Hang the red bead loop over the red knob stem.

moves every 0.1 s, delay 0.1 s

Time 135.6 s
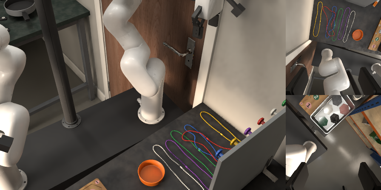C546 R407667350509600496492496400089e392657440 L549645458502599488439491421089e483651500

hold
L503505498
L509513494501499500500
L516525489
L521535485501498500500
L522543485501497500500
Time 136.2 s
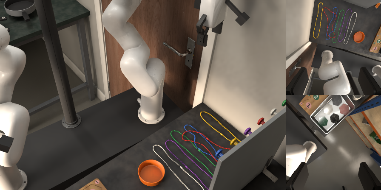C546 R407667350509600496492496400089e392657440 L554652455501599489440492421089e482651500

L522547485502497500490
L520547487502497500500
L519548488501497500485e492504496
L517549488501497499500
L516550489501497499493
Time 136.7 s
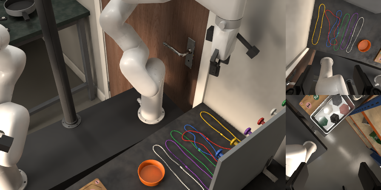C546 R407667350509600496492496400089e392657440 L564676447500600492444493417072e479652499

L514550490501497499500
L514550491501497499493
L513551490502498499500
L513551492501497500492
L511552492501497500500e505497493
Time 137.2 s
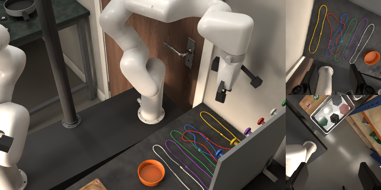C546 R407667350509600496492496400089e392657440 L571702442500600495448496415057e479652498

L511551493501497499497
L510552493502498499500
L510552495501497500500
L509552495501497500500
L508552495501497499500
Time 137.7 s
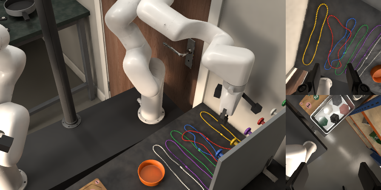C546 R407667350509600496492496400089e392657440 L577729439499600498452498412049e486649495

L507549496501498499500
L506545497501498499500
L505535498
L503526498
L503515498
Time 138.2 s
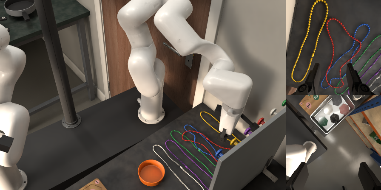C546 R407667350509600496492496400089e392657440 L580751437500600501455500411049e498646491

L501507499
hold
hold
L500501500500500500469
L500508500
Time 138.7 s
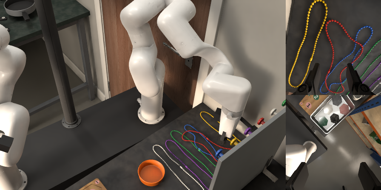C546 R407667350509600496492496400089e392657440 L580753437500600500455500411049e501646490

L500516500
L500523500500499500500
L500525500
L500522500
L501514499
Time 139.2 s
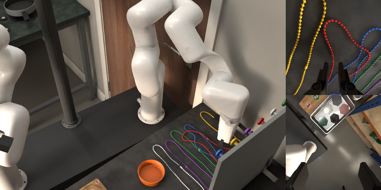C546 R407667350509600496492496400089e392657440 L580763437500600501456500410018e507645488

L501508499
L500507500
L500505500
L500504500
L501503500
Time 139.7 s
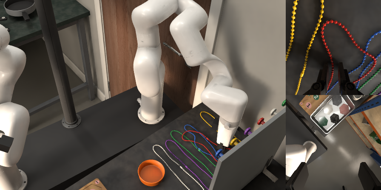C546 R407667350509600496492496400089e392657440 L580767436500600500456500410018e512645487

hold
L500501500
hold
hold
L500501500500500500482
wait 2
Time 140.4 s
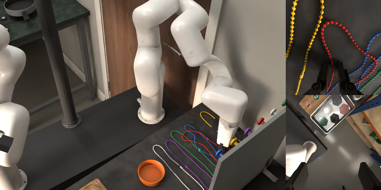C546 R407667350509600496492496400089e392657440 L581768436500600500456500410017e513645487

L500501501
hold
hold
hold
L499493497499498500500
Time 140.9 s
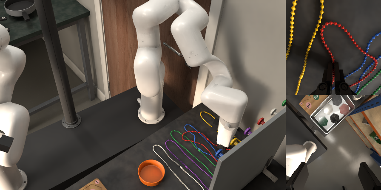C546 R407667350509600496492496400089e392657440 L581768436500600500456500410003e513645487

L499484494497495500500
L500474486495490499500
L500470480493485499500
L499469474491483499500e477502501
L499470472490482499500
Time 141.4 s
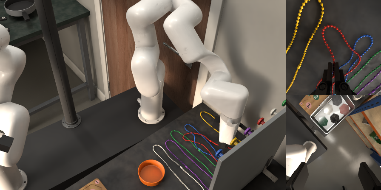C546 R407667350509600496492496400089e392657440 L580759432502600494468495405003e505645489

L499473472491482500500
L499472472491482499500
L499470474491482499500
L499468478491483499500
L500465481491483499500
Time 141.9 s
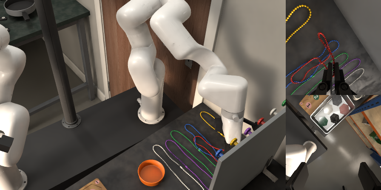C546 R407667350509600496492496400089e392657440 L579744417508597479500479402003e496647490

L499463484491482499500
L500462489490482499500
L500462492490482499500
L501461495491482499500
L501461496491483499500
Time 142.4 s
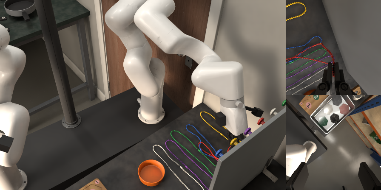C546 R407667350509600496492496400089e392657440 L579725410518592467530462412003e484650493

L501461499491483499500e476512499
L501460500492483500500
L500454499495489500500
L501448500497494500500
L501444500
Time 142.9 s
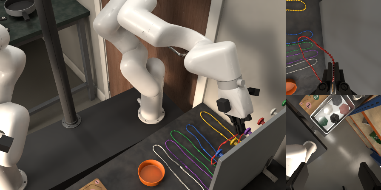C546 R407667350509600496492496400089e392657440 L579704409530587461552451430003e473655493

L500445500
L501450500
L500461500
L501472500
L500481500e503498495
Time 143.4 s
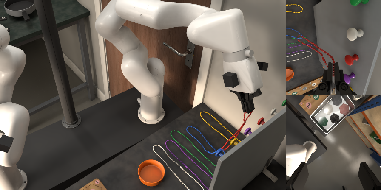C546 R407667350509600496492496400089e392657440 L579678409531587460553450432003e476654492

L501491500e501500496
hold
hold
hold
hold
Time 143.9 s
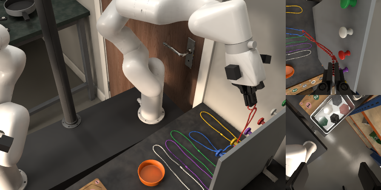C546 R407667350509600496492496400089e392657440 L580673409530587460553450432003e477653491

hold
hold
hold
hold
hold
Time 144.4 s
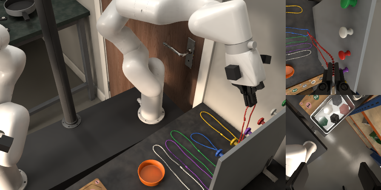C546 R407667350509600496492496400089e392657440 L580673409530587460553450432003e477653491

hold
hold
hold
hold
hold
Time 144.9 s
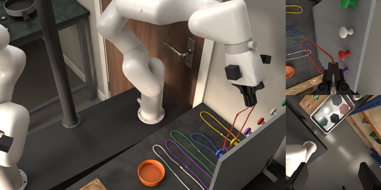C546 R407667350509600496492496400089e392657440 L580673409530587460553450432003e477653491

hold
hold
hold
hold
hold
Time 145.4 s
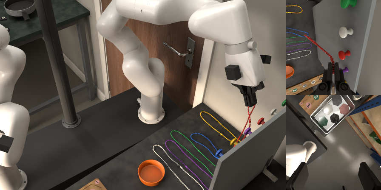C546 R407667350509600496492496400089e392657440 L580673409530587460553450432003e477653491

hold
hold
hold
hold
hold
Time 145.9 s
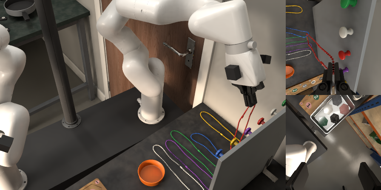C546 R407667350509600496492496400089e392657440 L580673409530587460553450432003e477653491

hold
hold
hold
hold
hold
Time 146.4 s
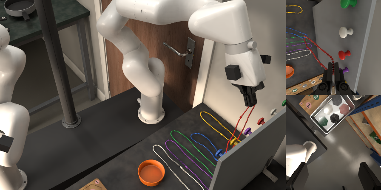C546 R407667350509600496492496400089e392657440 L580673409530587460553450432003e477653491

hold
hold
hold
hold
hold
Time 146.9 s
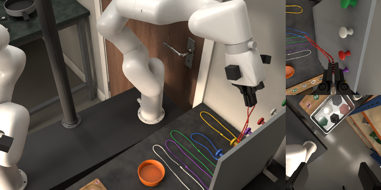C546 R407667350509600496492496400089e392657440 L580673409530587460553450432003e477653491

hold
hold
hold
hold
hold
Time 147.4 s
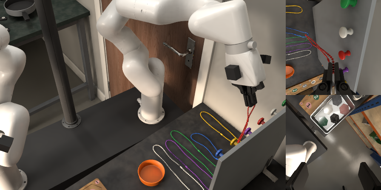C546 R407667350509600496492496400089e392657440 L580673409530587460553450432003e477653491

hold
hold
hold
hold
hold
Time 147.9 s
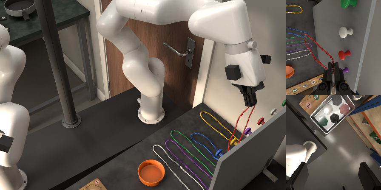C546 R407667350509600496492496400089e392657440 L580673409530587460553450432003e477653491

hold
hold
hold
hold
hold
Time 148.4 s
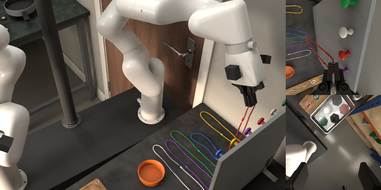C546 R407667350509600496492496400089e392657440 L580673409530587460553450432003e477653491

hold
hold
hold
hold
hold
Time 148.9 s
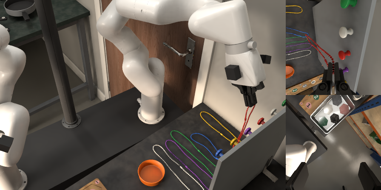C546 R407667350509600496492496400089e392657440 L580673409530587460553450432003e477653491

hold
hold
hold
hold
hold
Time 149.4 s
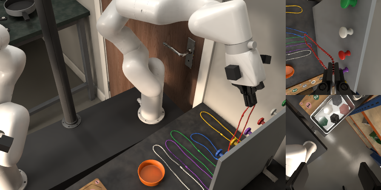C546 R407667350509600496492496400089e392657440 L580673409530587460553450432003e477653491

hold
hold
hold
hold
hold
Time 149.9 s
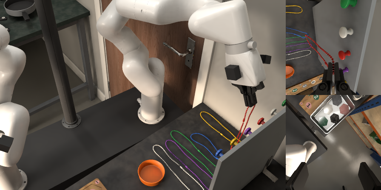C546 R407667350509600496492496400089e392657440 L580673409530587460553450432003e477653491

hold
hold
hold
L501500498
L503501496
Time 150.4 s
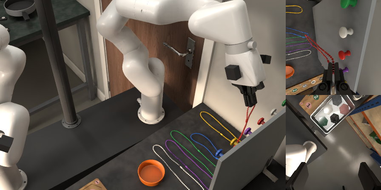C546 R407667350509600496492496400089e392657440 L580673409530587460553450432003e477653491

L505501492
L507501490
L508501488
L509501488
L509501487
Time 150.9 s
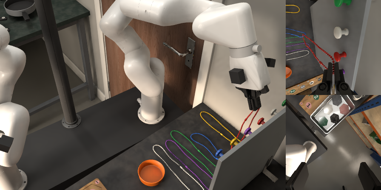C546 R407667350509600496492496400089e392657440 L582673405530587461553450431003e481651489

L509500488
L508502488
L508502489
L505504491
L504504495
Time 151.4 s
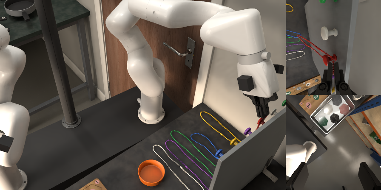C546 R407667350509600496492496400089e392657440 L587674399530587461553450431003e488649487

L501503497
L501503499
hold
hold
hold
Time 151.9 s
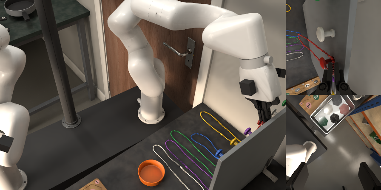C546 R407667350509600496492496400089e392657440 L588675397530587460553450432003e489649487

hold
hold
hold
hold
hold
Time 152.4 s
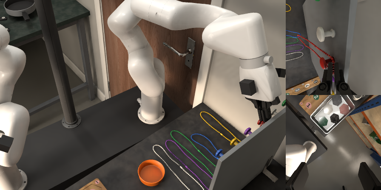C546 R407667350509600496492496400089e392657440 L588675397530587460553450432003e489649487

hold
hold
hold
hold
hold
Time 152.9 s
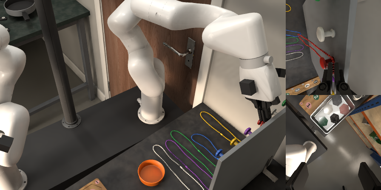C546 R407667350509600496492496400089e392657440 L588675397530587460553450432003e489649487

hold
hold
hold
hold
hold
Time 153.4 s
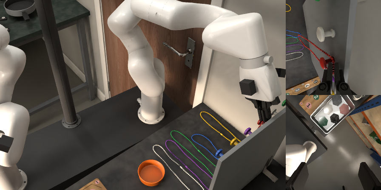C546 R407667350509600496492496400089e392657440 L588675397530587460553450432003e489649487

hold
hold
hold
hold
hold
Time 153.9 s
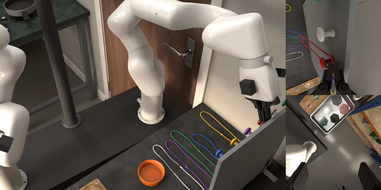C546 R407667350509600496492496400089e392657440 L588675397530587460553450432003e489649487

hold
hold
hold
hold
hold
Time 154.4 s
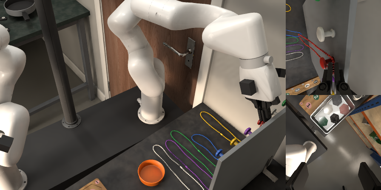C546 R407667350509600496492496400089e392657440 L588675397530587460553450432003e489649487

hold
hold
hold
hold
hold
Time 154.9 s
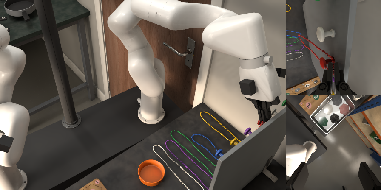C546 R407667350509600496492496400089e392657440 L588675397530587460553450432003e489649487

hold
hold
hold
hold
hold
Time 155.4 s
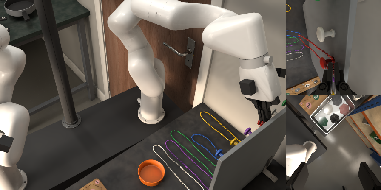C546 R407667350509600496492496400089e392657440 L588675397530587460553450432003e489649487

hold
hold
hold
hold
L500500500500500500510
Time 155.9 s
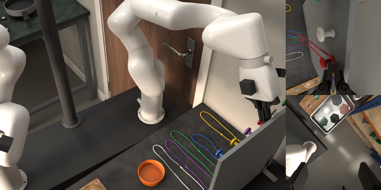C546 R407667350509600496492496400089e392657440 L588675397530587460553450432003e489649487

L500500500500500500508
hold
hold
hold
L499498501
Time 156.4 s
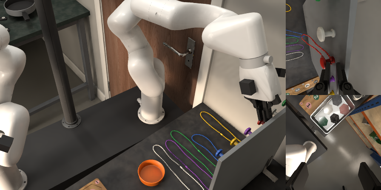C546 R407667350509600496492496400089e392657440 L588675397530587460553450432011e489649487

L496495505
L490492512
L484492519500500500505
L481494524
L481498525500500500505
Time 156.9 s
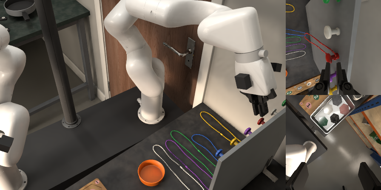C546 R407667350509600496492496400089e392657440 L584673402531587460553450432013e484650489

L483501522
L487501517
L492501511
hold
L499501501
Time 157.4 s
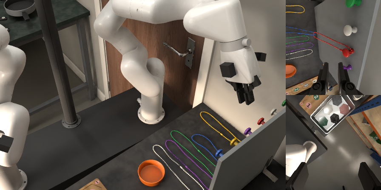C546 R407667350509600496492496400089e392657440 L576672412531586460553450432018e474655493

hold
hold
hold
hold
hold
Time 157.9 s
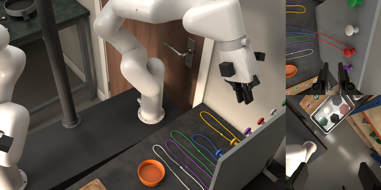C546 R407667350509600496492496400089e392657440 L576673412531587460553450432018e474655493

hold
hold
hold
L496507506503499500500e493504497
L491517513507499499500
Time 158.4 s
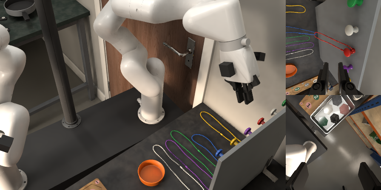C546 R407667350509600496492496400089e392657440 L576673412531587460553450432018e474655493

L485529520511499499500
L482537525513499499500
L481542527515498499500
L481543527515498499500
L483545526515498499500
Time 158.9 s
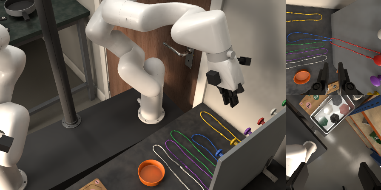C546 R407667350509600496492496400089e392657440 L569687423533592478554462425018e464662494

L483545524515498499500e479520501
L484546523516498499500e481520500
L485547522515498499500e484518502
L486547521515498499500e487516504
L486547519515499499500e489514503
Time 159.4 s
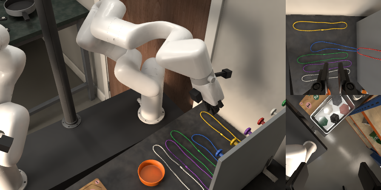C546 R407667350509600496492496400089e392657440 L561711435535593504556482419018e454672496

L488548519515499499500
L489548518513498499500
L489549515509499499500
L489549513
L492546512
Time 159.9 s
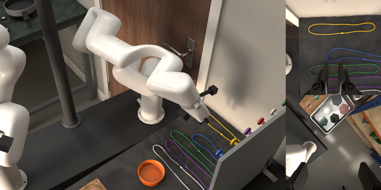C546 R407667350509600496492496400089e392657440 L554736444537589526558500418018e450677498

L493540509
L495530505e501500505
L497521503
L499511501
hold
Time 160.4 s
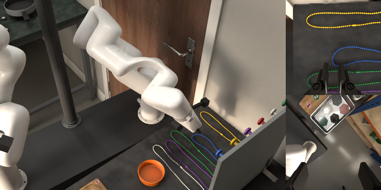C546 R407667350509600496492496400089e392657440 L551754449537589527558501418018e450678501

hold
hold
hold
Le511487507
Le522474514
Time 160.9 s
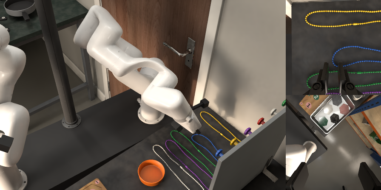C546 R407667350509600496492496400089e392657440 L551755449537589526557500418018e450677502

Le528470517
Le530473517
L503504502e524480510
L506509505e513488500
L509514507
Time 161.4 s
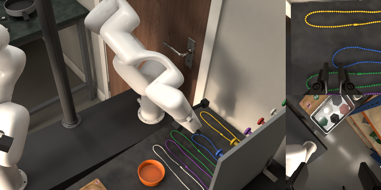C546 R407667350509600496492496400089e392657440 L552756449537589526557500418018e463665509

L511518508
L509518507
L505513504
L502508502
L501507501
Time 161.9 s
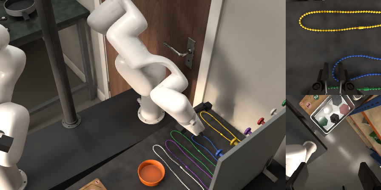C546 R407667350509600496492496400089e392657440 L556764452537589527557501418018e467660503

L500506500
L500504499e506496499
L500503500e506496500
L500503501
L500502500
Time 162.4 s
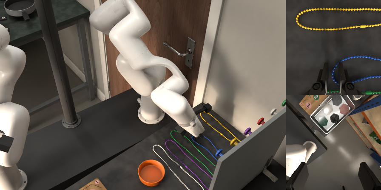C546 R407667350509600496492496400089e392657440 L556766452537589526557500418018e469658501

hold
hold
L500501500500500500491
L500501500500500500491
L500501500500500500491
L500501501500500500492
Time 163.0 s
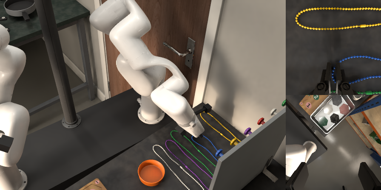C546 R407667350509600496492496400089e392657440 L556766452537589526557500418007e470658501

hold
hold
hold
hold
hold
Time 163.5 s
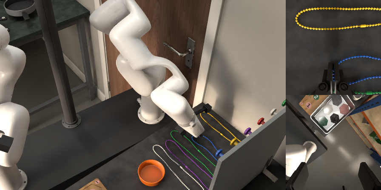C546 R407667350509600496492496400089e392657440 L556766452537589526557500418003e470658501

hold
Le511494504
Le519489508
Le522488509
L499500500e516492509
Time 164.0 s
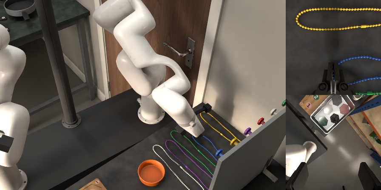C546 R407667350509600496492496400089e392657440 L556766453537589526557500418003e473656503

L498498502e508497510
L496497506500498500500e500502512
L495496509499495500500
L493498512500493500500
L493500513500493500500
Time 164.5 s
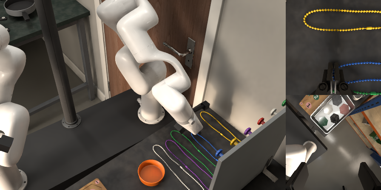C546 R407667350509600496492496400089e392657440 L554765455536589527561499421003e476655509

L493501513500493500500
L494501511500494501500
L495501508500496500500
L496502506
L498501504
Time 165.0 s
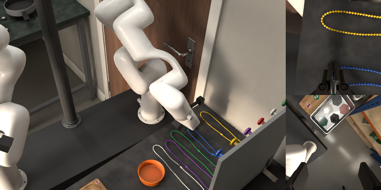C546 R407667350509600496492496400089e392657440 L551766461534589531568499427003e473659514

hold
hold
hold
hold
L500500500500500500510
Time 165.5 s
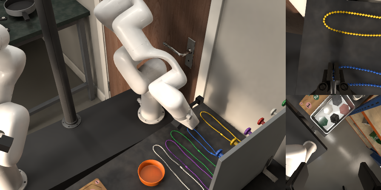C546 R407667350509600496492496400089e392657440 L551766462534589531568499427003e472660515

L500500500500500500509
hold
hold
L500497500
L500490500
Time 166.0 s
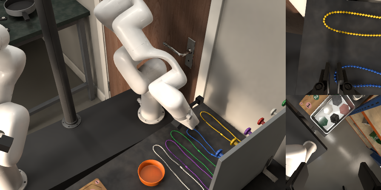C546 R407667350509600496492496400089e392657440 L551766462534589531568500427012e472660515

L500478498500500500513
L501464494
L501454489500500501540
L502451485501500500531
L502453483501500500540
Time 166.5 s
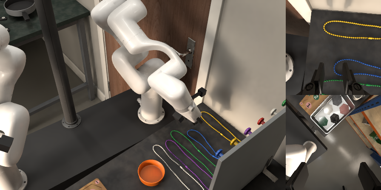C546 R407667350509600496492496400089e392657440 L551750459533589530568499427042e468665522

L502454482501499500534
L502459484501499500518
L502467487
L502479492
L501490496
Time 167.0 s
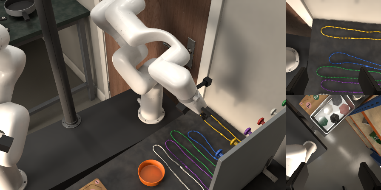C546 R407667350509600496492496400089e392657440 L552730451534589531568499427089e468664518

hold
hold
hold
hold
hold
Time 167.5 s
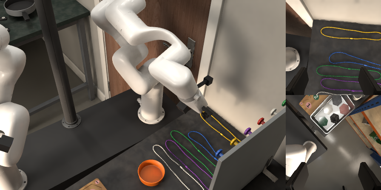C546 R407667350509600496492496400089e392657440 L552729451533589531568500427089e469663517

hold
hold
hold
hold
hold
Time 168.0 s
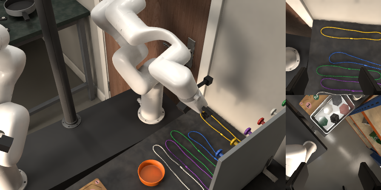C546 R407667350509600496492496400089e392657440 L552729451533589531568500427089e469663517

done
